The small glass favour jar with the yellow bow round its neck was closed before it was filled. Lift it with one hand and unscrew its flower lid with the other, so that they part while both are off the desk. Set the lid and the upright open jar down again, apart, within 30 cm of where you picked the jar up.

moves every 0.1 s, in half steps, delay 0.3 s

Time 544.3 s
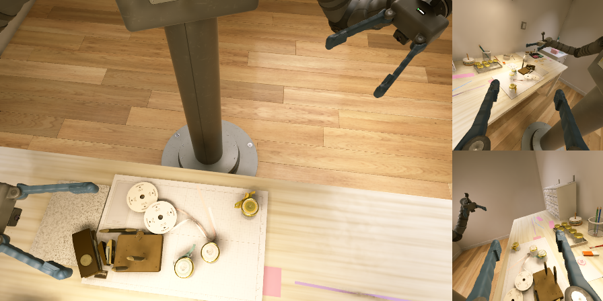C563 R440621274597517486483513402124e345614361 L560607348420533449445494583124e588646434

hold
R506502502502500501500 L498504493500502500500
R514506505504502505500 L493508480500504500500
R530512513507506513500 L487524455499510502500
R546520523513510520500 L479540429499518502494
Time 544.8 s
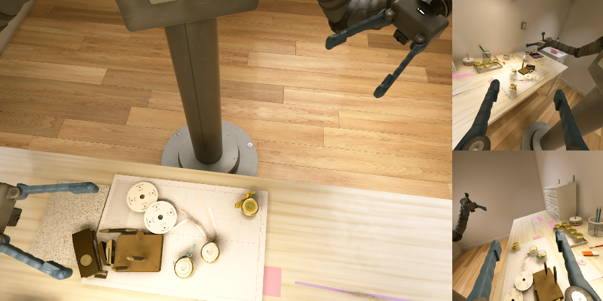C563 R440621274597517486483513402124e345614361 L560607348420533450445494583124e588646434

R561528529518512526500 L474560409496524502500e512496436
R570532534520514530490 L470576401496530502491e513494424
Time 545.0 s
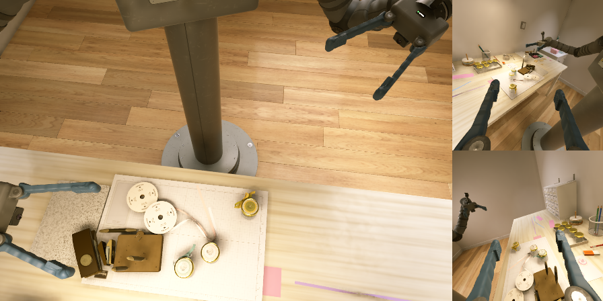C563 R441622274597519485483514402124e344614360 L559608346419533451446494584124e588646433

R573532533518516532500 L467588402496532502500e511492420
R573532536518516532486 L466594406496534502492e512486416
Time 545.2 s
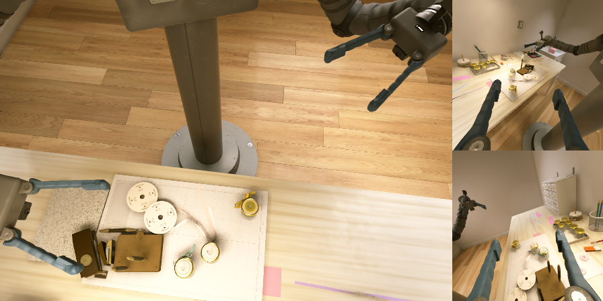C563 R445623276595525483479516404124e343612360 L558611340417532455451494587118e589645430

R573532536518516532500 L466598410496534502500e510484412
R573532536521516531487 L463602414496534502492e505482405
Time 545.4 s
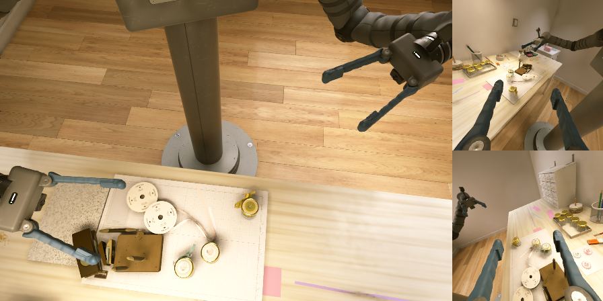C563 R451626279592534482474519405114e342608359 L555617332413530462459494591109e590645424

R573532536521516531500 L461606417496534502500e499480400
R573530536521516531486 L458608420494532501492e493476394
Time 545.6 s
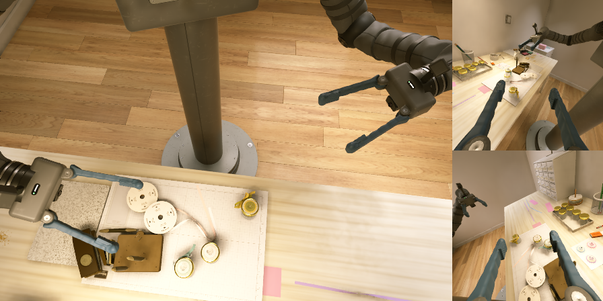C563 R457629282588544480468521408100e342605356 L552625325409529471468495595101e591644417

R574532535520516533500 L456608426494532501500e484474389
R574530535520516533493 L453610431494532501500
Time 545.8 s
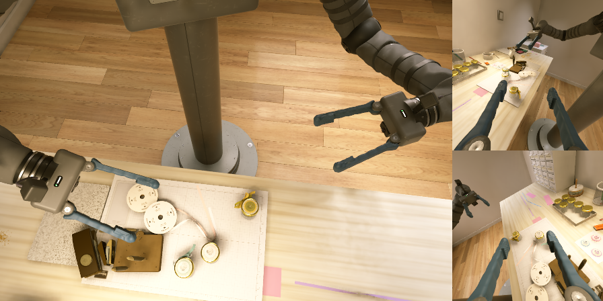C563 R463632285582552479462523410087e343603352 L549633318406528480478496597093e592642409

R573530533520518533500 L448610437497530500500
R570530534518518532500 L443608443497526500500
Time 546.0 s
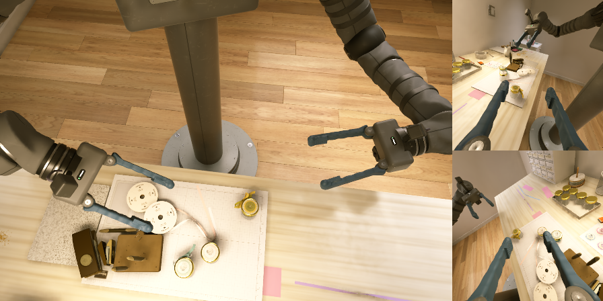C563 R469634288577561479456525414072e347605347 L546642311404527489488497599085e592640401

R566528533517516531500 L441600452497520498500
R560524531516512528500 L440590464497514498500
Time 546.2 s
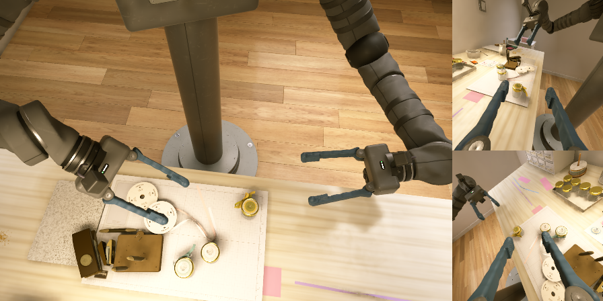C563 R475637291570569479450525417065e353608340 L542651305403526498498498600085e590638391

R549520525514510524500 L444574474
R541518522513508520500 L450558487
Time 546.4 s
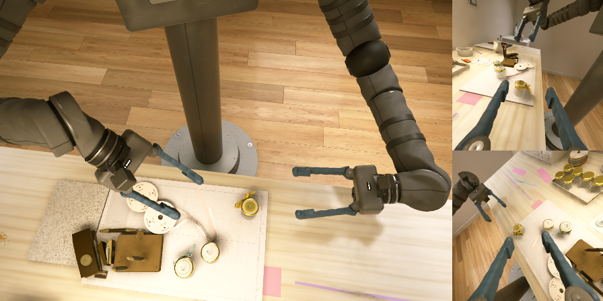C563 R481639294562576480444525421065e361611333 L537660301403525505505499600085e587635381

R531514516509506515500 L459540494
R521510511505504509500 L470526497
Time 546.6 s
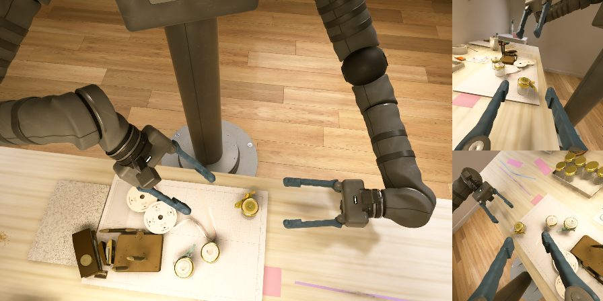C563 R486641297555581481439524424065e369611327 L532667298404525509510500600085e583633373

R512504507 L481516498
L490508500500500500500
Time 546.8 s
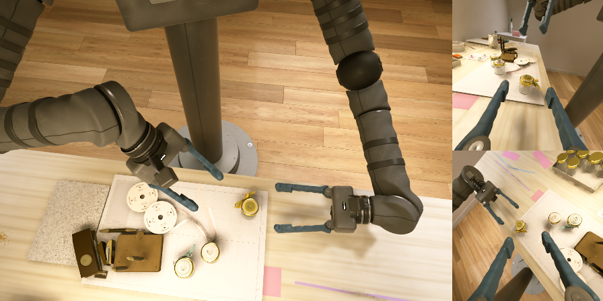C563 R489643298550585483436523427065e376611322 L528671297404526510510500599085e579633370

hold
hold
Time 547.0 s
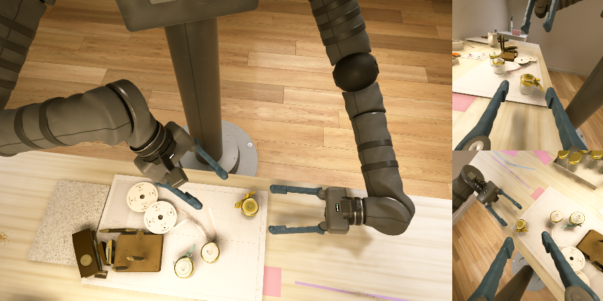C563 R491644299548586483434522428065e380611320 L526674296404526510510500599085e577634370

hold
L483508502
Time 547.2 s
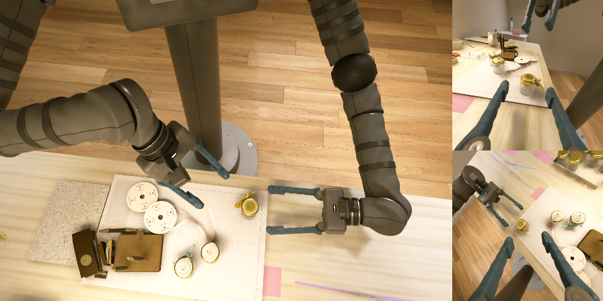C563 R491644300547586483434522428065e381611319 L525674296404526510510500599085e576634369

L464518505500500500497e477520507
L435530508e460532512
L417536509500500500490
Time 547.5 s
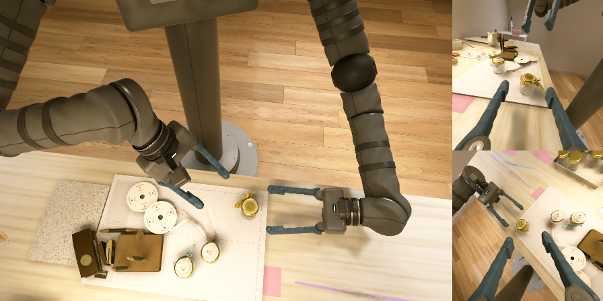C563 R491644300547586484434522428065e381611319 L525674296404526510510500599085e576634369

L421532510
L438522505
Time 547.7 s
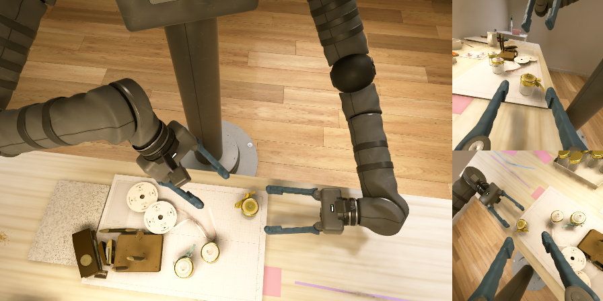C563 R491644300547586484434522428065e381611319 L523675297404526510510500599085e575635370

L465514503
hold
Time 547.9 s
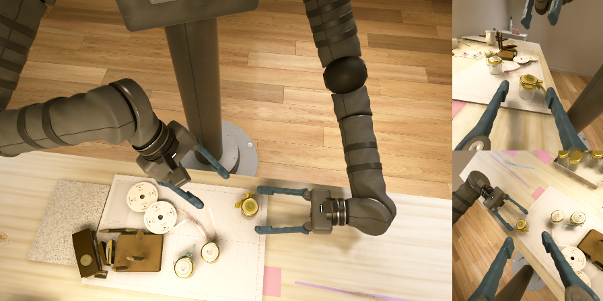C563 R491644300547586484434522428065e381611319 L517678297404526510510500599085e571638371

hold
L499500502500500500460
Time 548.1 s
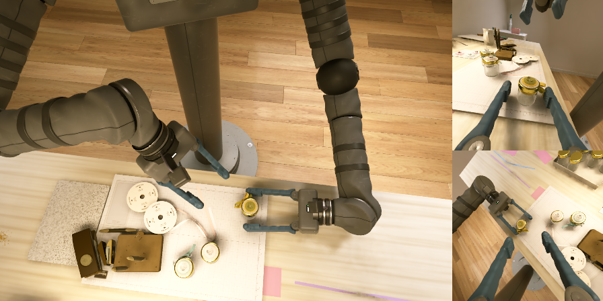C563 R491644300547586484434522428065e381611319 L511680298404526510510500599075e568640372

L500500500500500500460
L500500500500500500460
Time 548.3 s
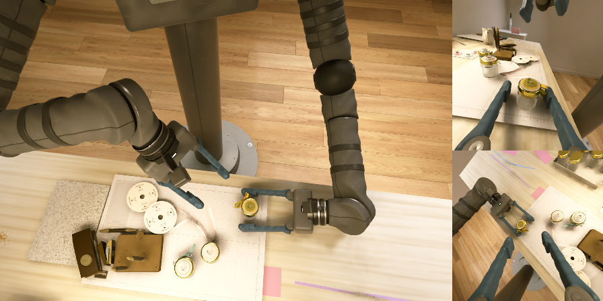C563 R491644300547586484434522428065e381611319 L509681298404526510510500599075e567641372

L500500500500500500460
hold
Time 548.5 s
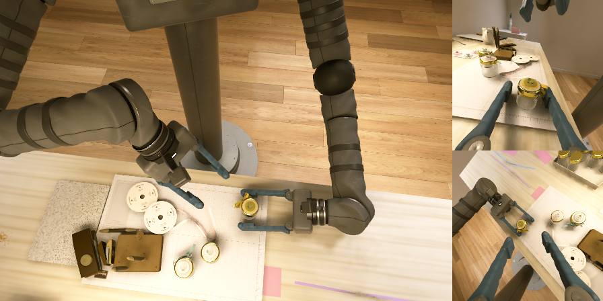C563 R491644300548586484434522428065e381611319 L509681298404526510510500599060e567641372

hold
hold
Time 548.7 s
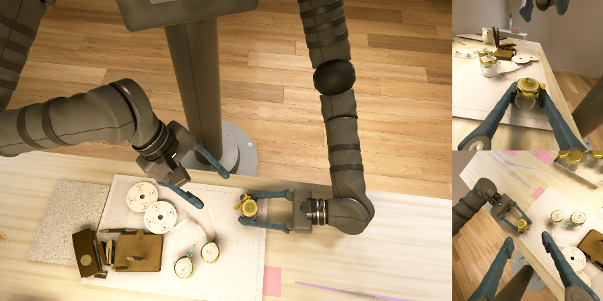C563 R491644300548586484434522428065e381611319 L509681298404526510510500599040e567641372

hold
hold
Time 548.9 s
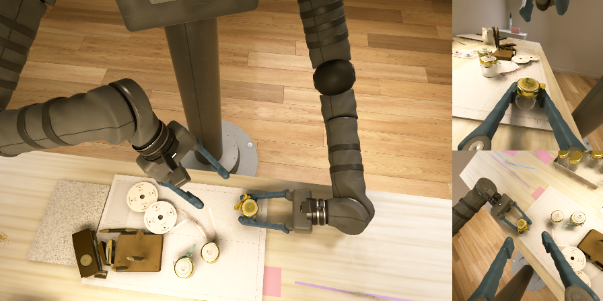C563 R491644300548586484434522428065e381611319 L509681298404526510510500599039e567641372

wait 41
L500498500
R507502498 L500486500498500496500
R514504495 L501472498496500492500
R523508493 L500460497493500480500
R530510488 L496456495489500471500
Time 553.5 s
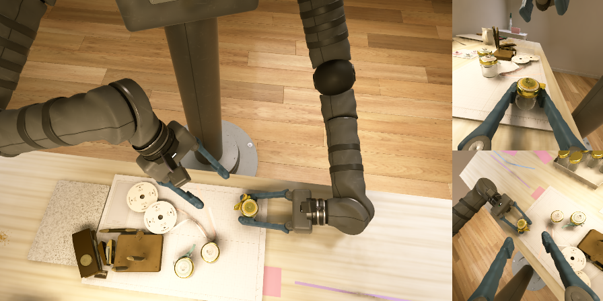C563 R491644300548586484434522428065e381611319 L509681298404526510510500599039e567641372

R534516488 L493458492487500465500
R535520487 L493462490485500461500
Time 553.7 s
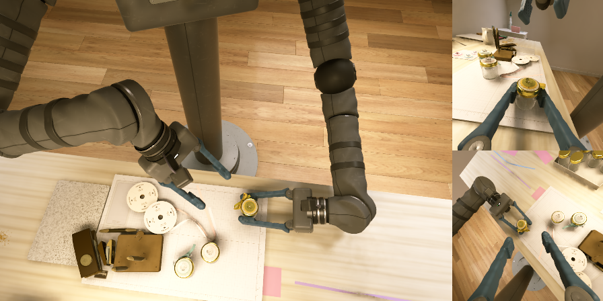C563 R493644299548586484434522428065e382611319 L509679298405529510510501599039e568641373

R534524488 L491468488486500459500e514492501
R531528489 L490470487486500459500
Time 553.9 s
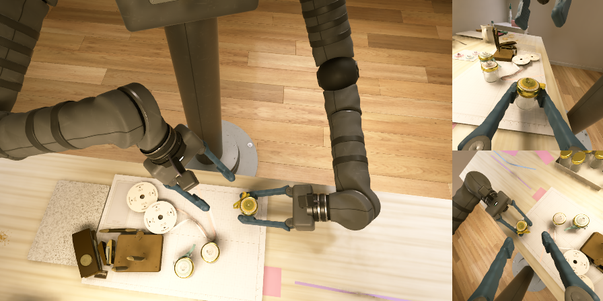C563 R495645298548586484434523428065e384612318 L508675298408538509511503599039e570642375

R527528491 L488474486487500465500
R522526491 L487476485489500469500
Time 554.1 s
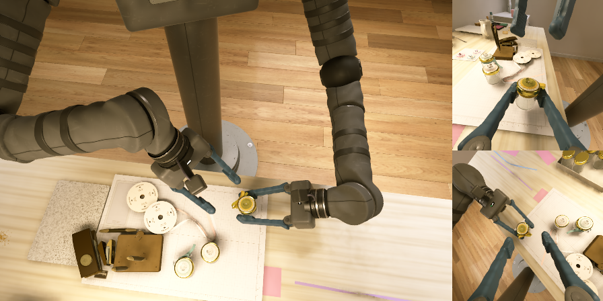C563 R498647297547587484434522428065e386612318 L508672297413548507511506599039e572641376

R514520495 L490482487491500475500
R510514497 L491486488493500482500
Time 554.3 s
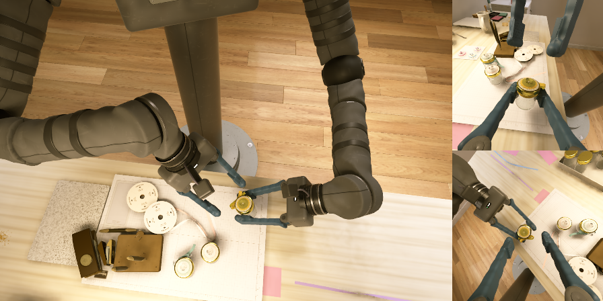C563 R501649296547587484434522428065e389614317 L507670296419558505512508599039e573640375

L495492494
hold
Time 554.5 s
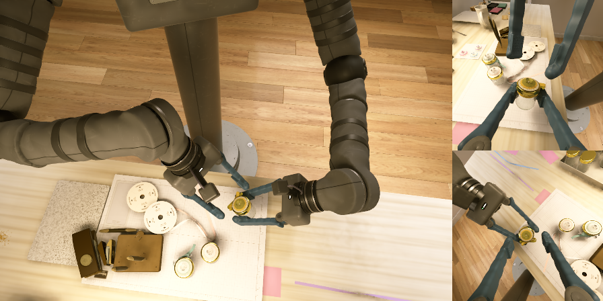C563 R502651296547587484434522428065e391615317 L506668295424565503513510599039e574639374

L498498499
hold
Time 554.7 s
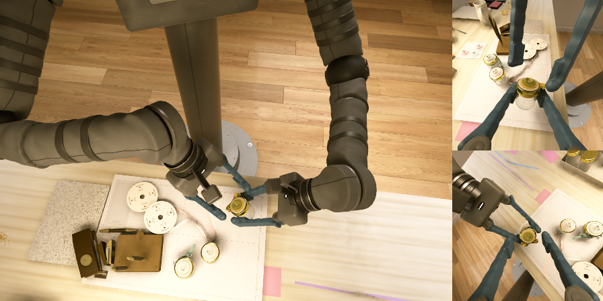C563 R503652296547587484434522428065e392616317 L505667294428569502513511598039e574638372

hold
hold
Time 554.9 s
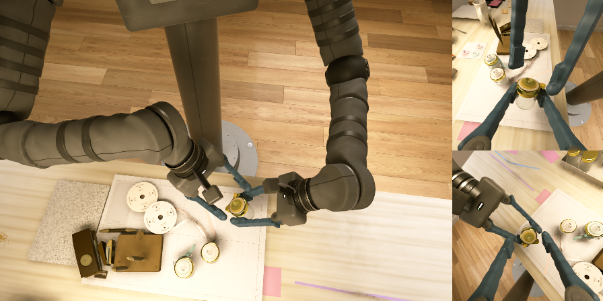C563 R503652296547586484434522428065e392616317 L505667293428570501513512598039e574637372

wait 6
R506514495502500501497
R512526491502500501495
R515534491
R513530493501500498500
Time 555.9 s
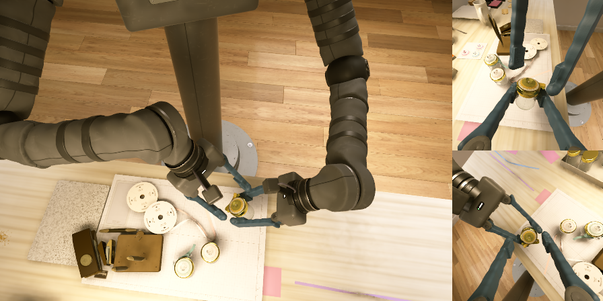C563 R503652295548586484434522428065e392616317 L505667293428569501513512598039e574637371

R511520496
hold
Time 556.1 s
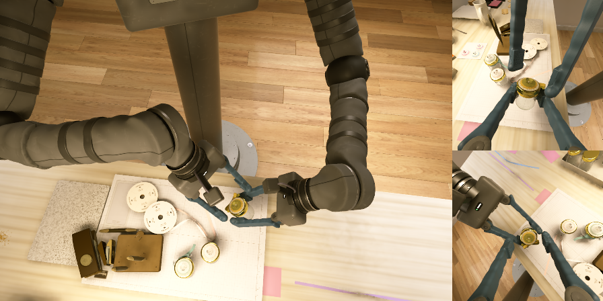C563 R504654295547587484434523428065e393616317 L505667293428570501513512598039e574637371

hold
R500500500500500500460
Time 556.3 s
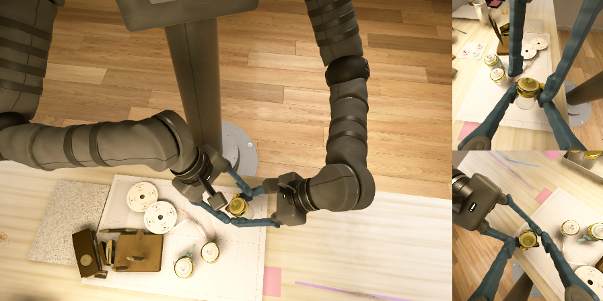C563 R505657294547587484434523428060e394618318 L505667293428570501513512598039e574637371

R498500499500500500460
R500500500500500500460
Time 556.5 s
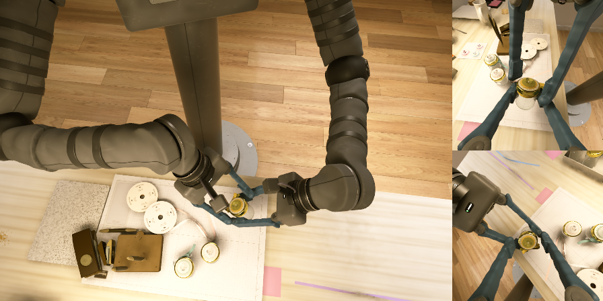C563 R506658294548587485435523428060e394619318 L505667293428569501513512598039e574637371

R500500500500500500490
R500500500497498500490
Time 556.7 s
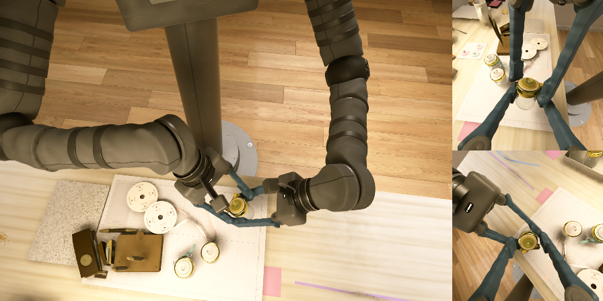C563 R506658294548587485434523428045e394619318 L505667293428569501513512598039e574637371

R500498500490484503490
R499498502480464507500
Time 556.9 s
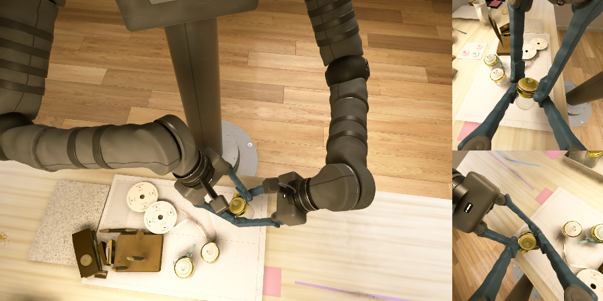C563 R506658294548587485435523428042e394619318 L505667293428569501513512598039e574637372

R499498502465436513500
R497500500452414516500
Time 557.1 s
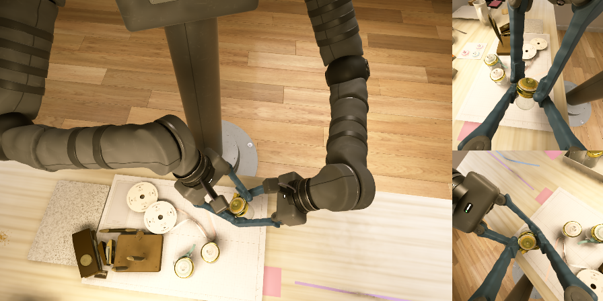C563 R506658294548587484435523428042e394619318 L505667293428569501513512598039e574637372

R496500499441394520500
R492502497432382523500e486444476
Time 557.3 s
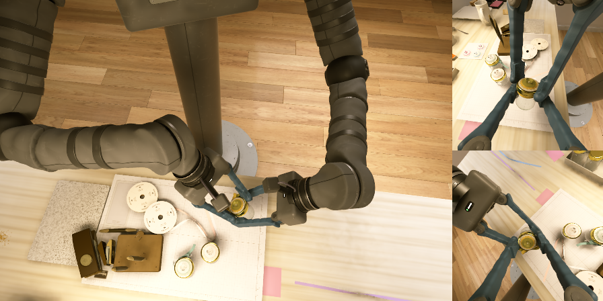C563 R506658294548586485439520423042e394618318 L505667293428569500513513598038e574638372

R491502498426372527500
R491502498425368528500
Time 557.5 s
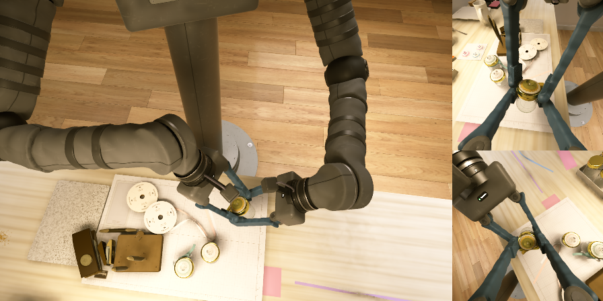C563 R507657294548586485457509410042e393614316 L504667293428570501513513598034e573638372

R491500498426370527500
R492500497428374525500
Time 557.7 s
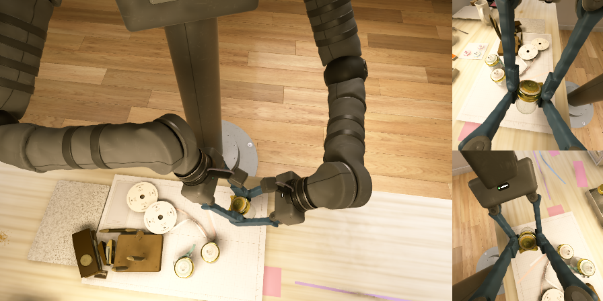C563 R507657294549586485485491402042e393610314 L504667293428570499511513598032e573638373

R492502497430380525500
R491500498434388523500
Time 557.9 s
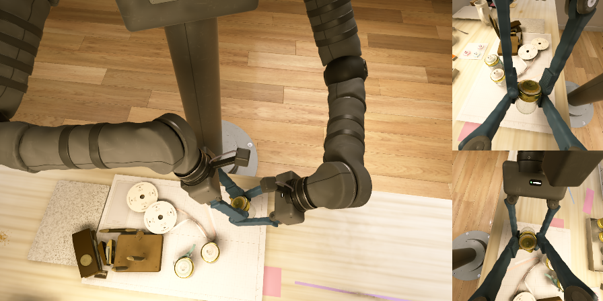C563 R507657294548586485523471407042e392605312 L504667293428570500512513598032e573638372

R488496499445408518500
R487492497460432512500
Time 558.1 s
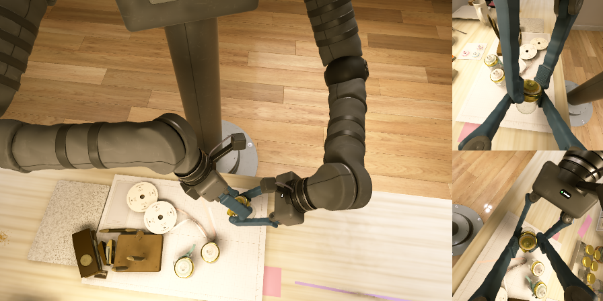C563 R507657294548586485555457428042e392600310 L504667293429570500513513598032e573638372

R488494499477460507500
hold
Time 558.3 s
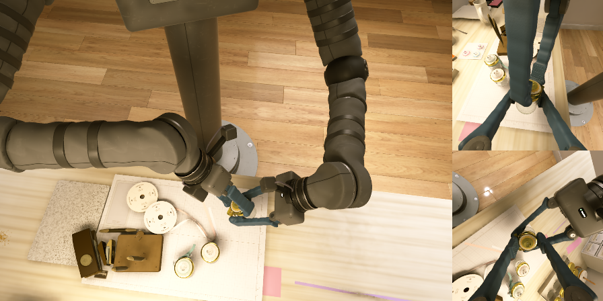C563 R507657294548587485576451458042e392595308 L504667293429570500513513598032e573638372

hold
hold
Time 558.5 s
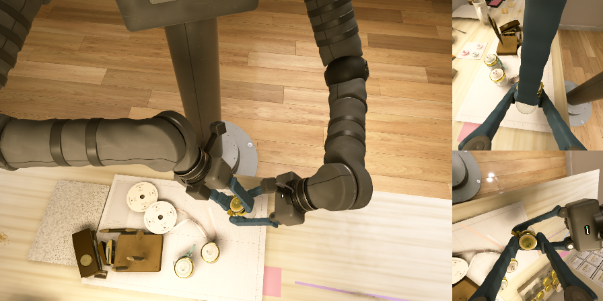C563 R506656294548586484585449483042e391591307 L504667293429570501513512598032e573637371

R498500499499500502500
hold
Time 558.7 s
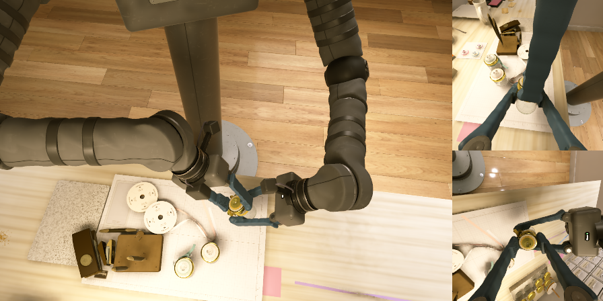C563 R505656294548586485586450492042e391590307 L505667293428570501513512598032e574637371

hold
R494490505 L502504494500498503500
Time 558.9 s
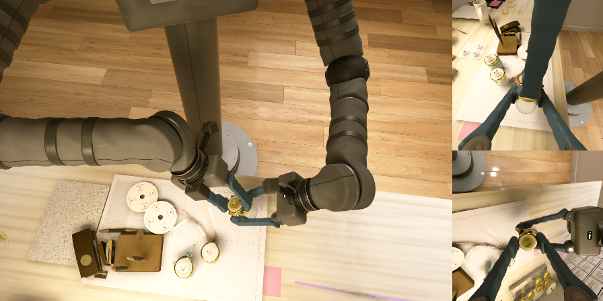C563 R505656294548586484587451492042e391589307 L505667293428569501513512598032e574637372

R487484510500496503500 L505508486501496506500
R479486517502490514500 L507512478502490514500
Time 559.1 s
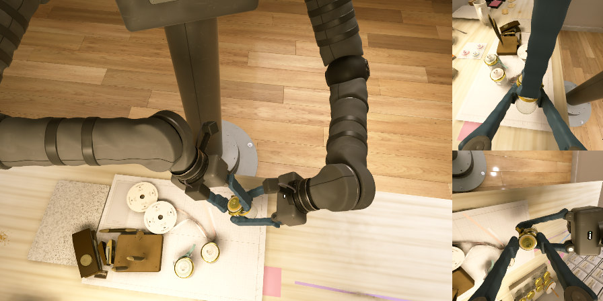C563 R505656294548587484587451493042e391589307 L505667293428569501513512598032e574637372

R476496524504484524500 L508512470503486522500
R478512529506480532500 L508512466505480529500
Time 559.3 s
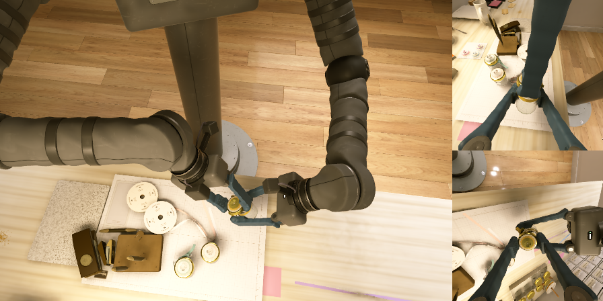C563 R505656294547587484587451493042e391589307 L505667293428569501513512598032e574637372

R481524528506478535500 L508512466506478532500
R485538526506476538500 L507512468506476532500
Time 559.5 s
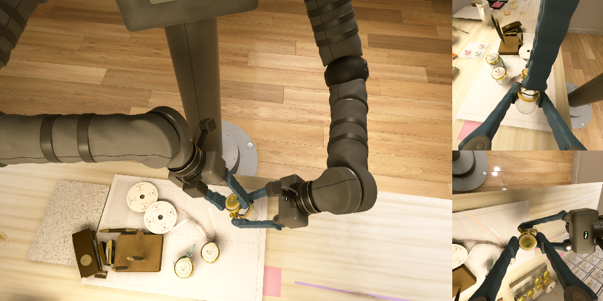C563 R503654295546587485588453494042e390587307 L506668292426567500511512599032e573638372

R484548523506476538500 L506514469504476534500e464528518
R486560522506476538500 L505518471504476534500
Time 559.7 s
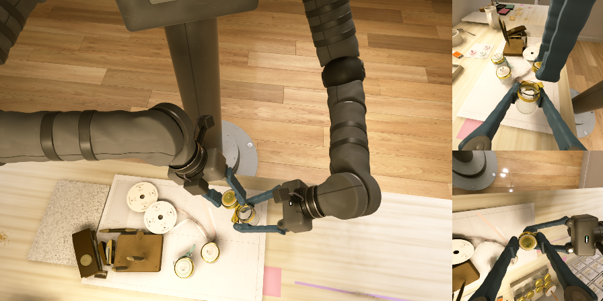C563 R501655298540591488592460498042e392584306 L506669289421561498505511599032e572639372

R488568519506476538500 L504520472506478535500
R491582515505476536500 L503524477506478532500
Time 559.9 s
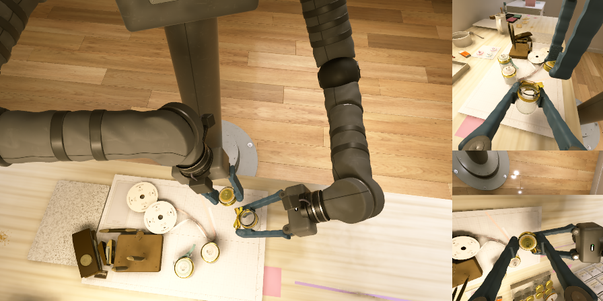C563 R500657300531595492595469504042e397582304 L507669286416554493498509600032e569641374

R493590512504478534500 L503530480507478530500
R495590509503484525500 L502538484504482524500
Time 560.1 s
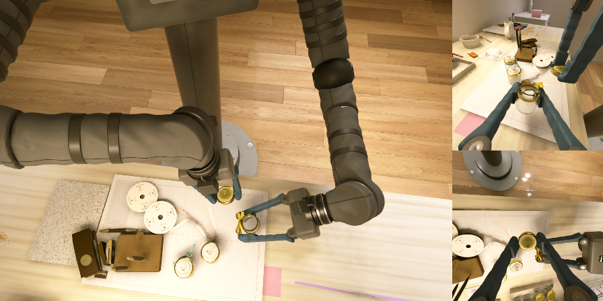C563 R499662302521598495597479510042e403580303 L507671284412546488491507599032e566643375

R496582505 L501542488502488517500
R498562503 L500540493500492510500
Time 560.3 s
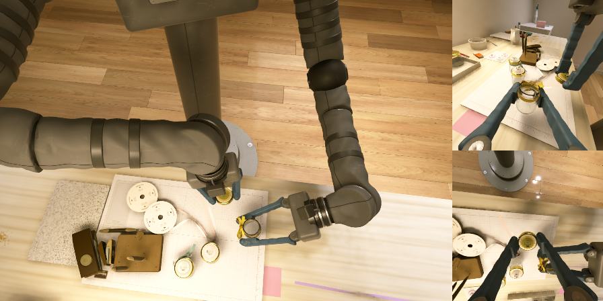C563 R498668303511599498598490517042e410580302 L508672282409537484484505599032e564645376

R499542502 L501530496
R499524502 L500518497
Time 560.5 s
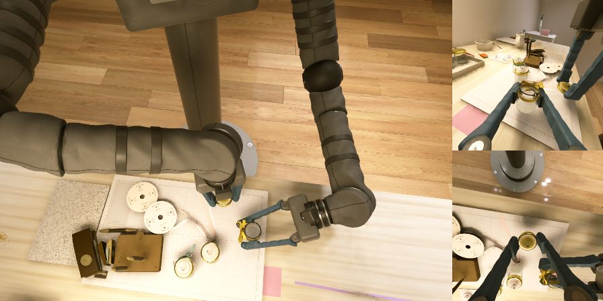C563 R497676304502600500598498522042e417582302 L508675280407530479478501598032e561646377

hold
R500504500 L500504500
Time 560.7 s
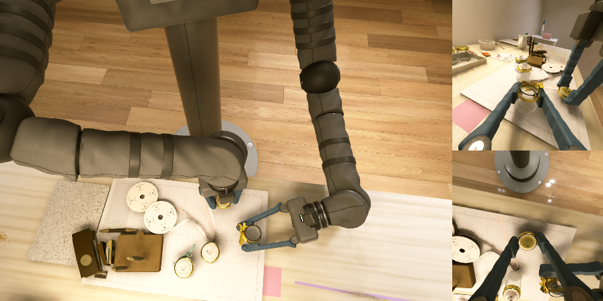C563 R497682304500600500597500523042e420585302 L508679280406526477476500597032e560647376

hold
hold
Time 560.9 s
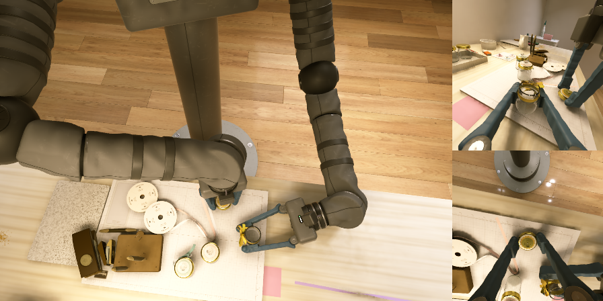C563 R497684304500600500597500523042e420587302 L508681279406526476475500597032e559647376

R500500500500500500528 L500500500500502500540
L500500500500502500540
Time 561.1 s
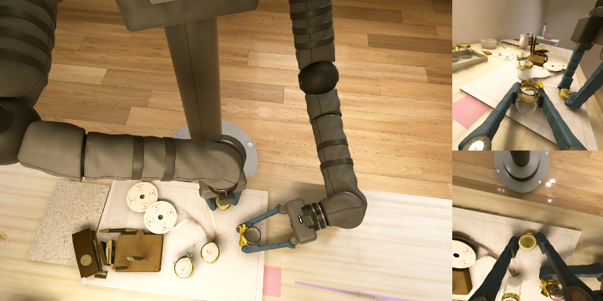C563 R497685304500600500597500523042e420587302 L508681279406526476475501597032e559647376

L500500500500500500540
L500500500502500501540
L502500501502500501540
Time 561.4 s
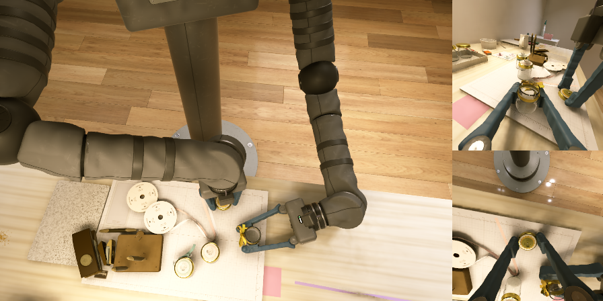C563 R497685304500600500597500523042e420587302 L508681279406526476475501597032e559647376

L500500500500500500521
hold
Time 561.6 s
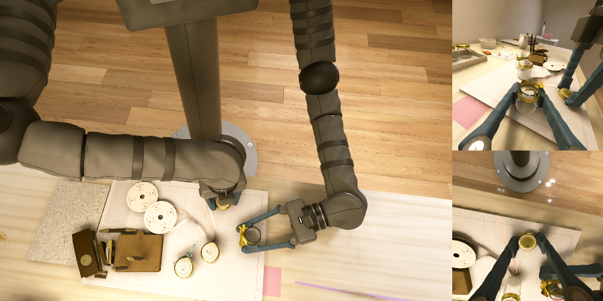C563 R497685304500600500597500523044e420587302 L508681279406526476476501597040e559646376

hold
R500492500 L506498502
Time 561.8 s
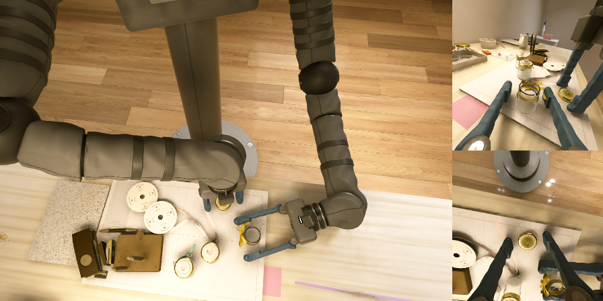C563 R497685304500600500597500523070e420587302 L508681279406526476475500597072e559646376

R500476500 L518494503
R497452500498500493500e470480497 L535486510
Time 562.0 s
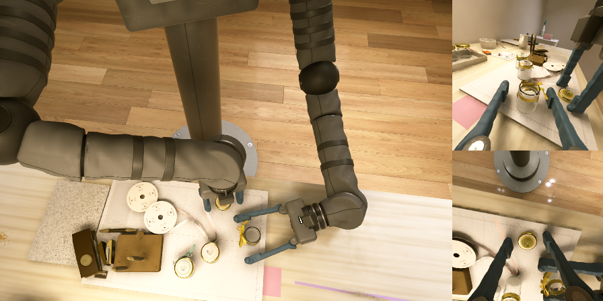C563 R497685304500600500597500523070e420587302 L508681279406526476475500597085e559646376

R493428502493500482500 L555476514
R488418503489500471505 L568464517500500500503e539496518
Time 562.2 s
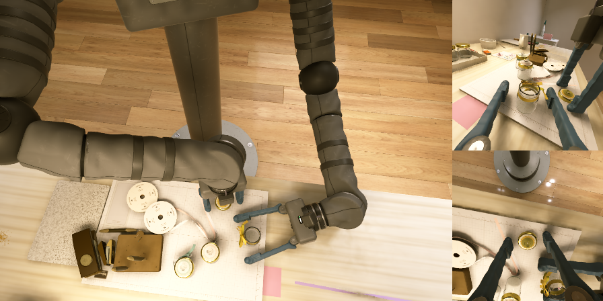C563 R497685304500600500597500523070e420587302 L508681279406526476475500597085e559647376

R484420505487500462500 L575454517e544494519
R478430509487500462512 L571446517502500501508
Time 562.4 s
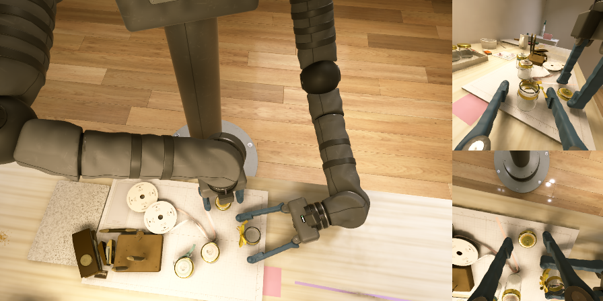C563 R497682304501600500597499524070e419585302 L510680280406526476475500597085e561646377

R471438511487500462500 L562440515
R470448512490500467503 L549442512500500500506
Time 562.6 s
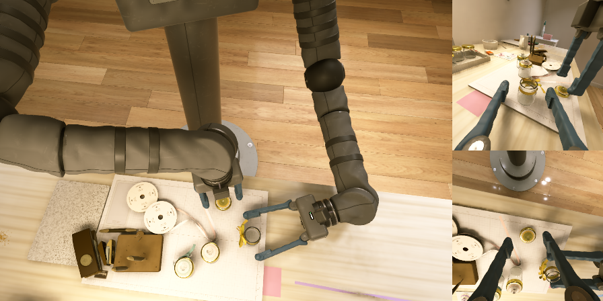C563 R496675304508600497597493524070e412583302 L515678281406526476475501597085e564646378

R470460512492500474500 L534454508
R478472509495500484500 L519468505
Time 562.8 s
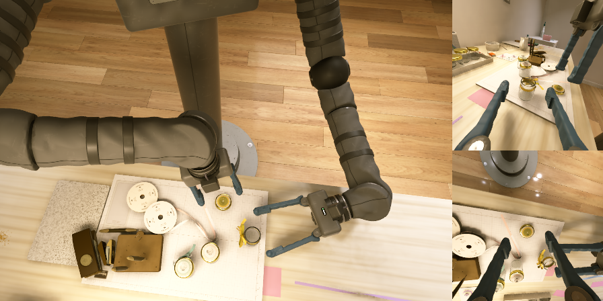C563 R494669305519598493596483524082e402582303 L521674283407526476475500597089e568646380

R486484505
hold
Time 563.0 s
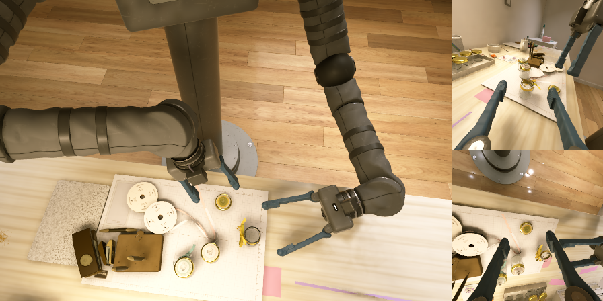C563 R492664306528595489594475525085e393582305 L526669284407526476475500597095e571645381

hold
L500500500
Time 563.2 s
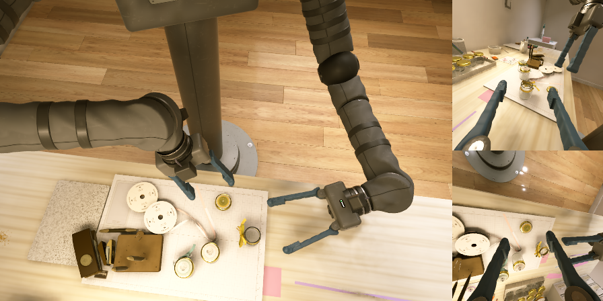C563 R490661307534593488592470525085e386582308 L528666284407526476475500597095e573645382

hold
hold
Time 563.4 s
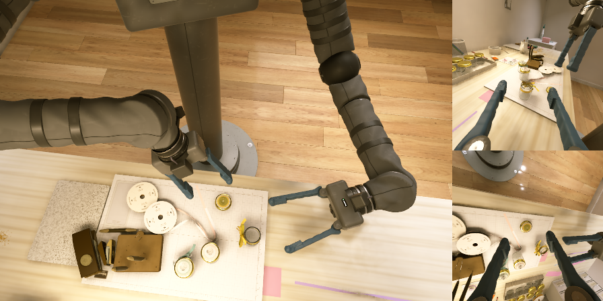C563 R489660307535593487591469525085e385582308 L528665285407526476475500597095e573644382

hold
hold
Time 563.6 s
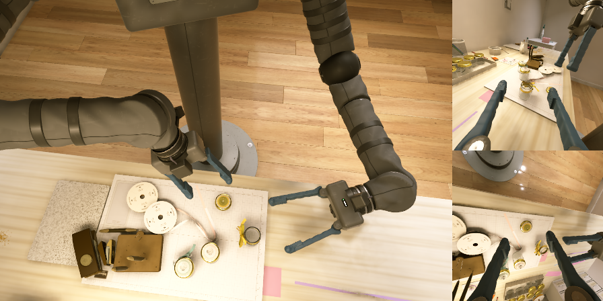C563 R489660307535593487591469525085e385582308 L528665285407526476475500597095e573644382

hold
hold
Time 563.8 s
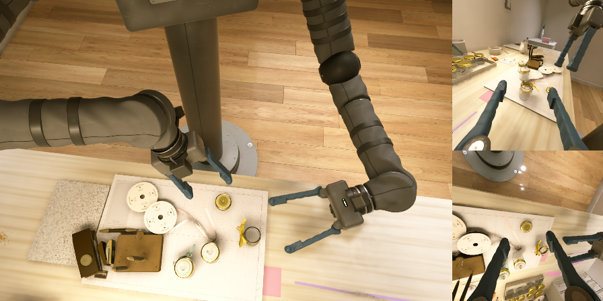C563 R489660307535593487592469525085e385582308 L528665285407526476475500597095e573644382

hold
hold
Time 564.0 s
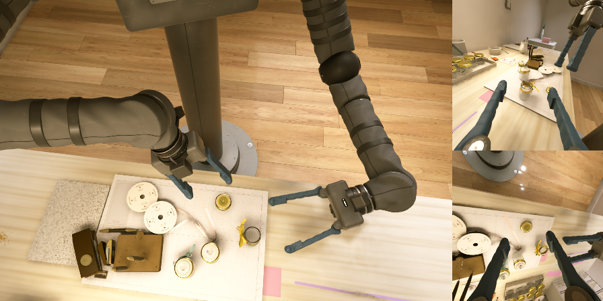C563 R489660307535593487592469525085e385582308 L528665285407526476475500597095e573644382

hold
hold
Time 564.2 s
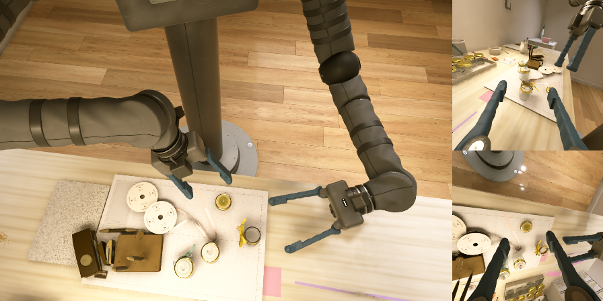C563 R489660307535593487592469525085e385582308 L528665285407526476475500597095e573644382

done
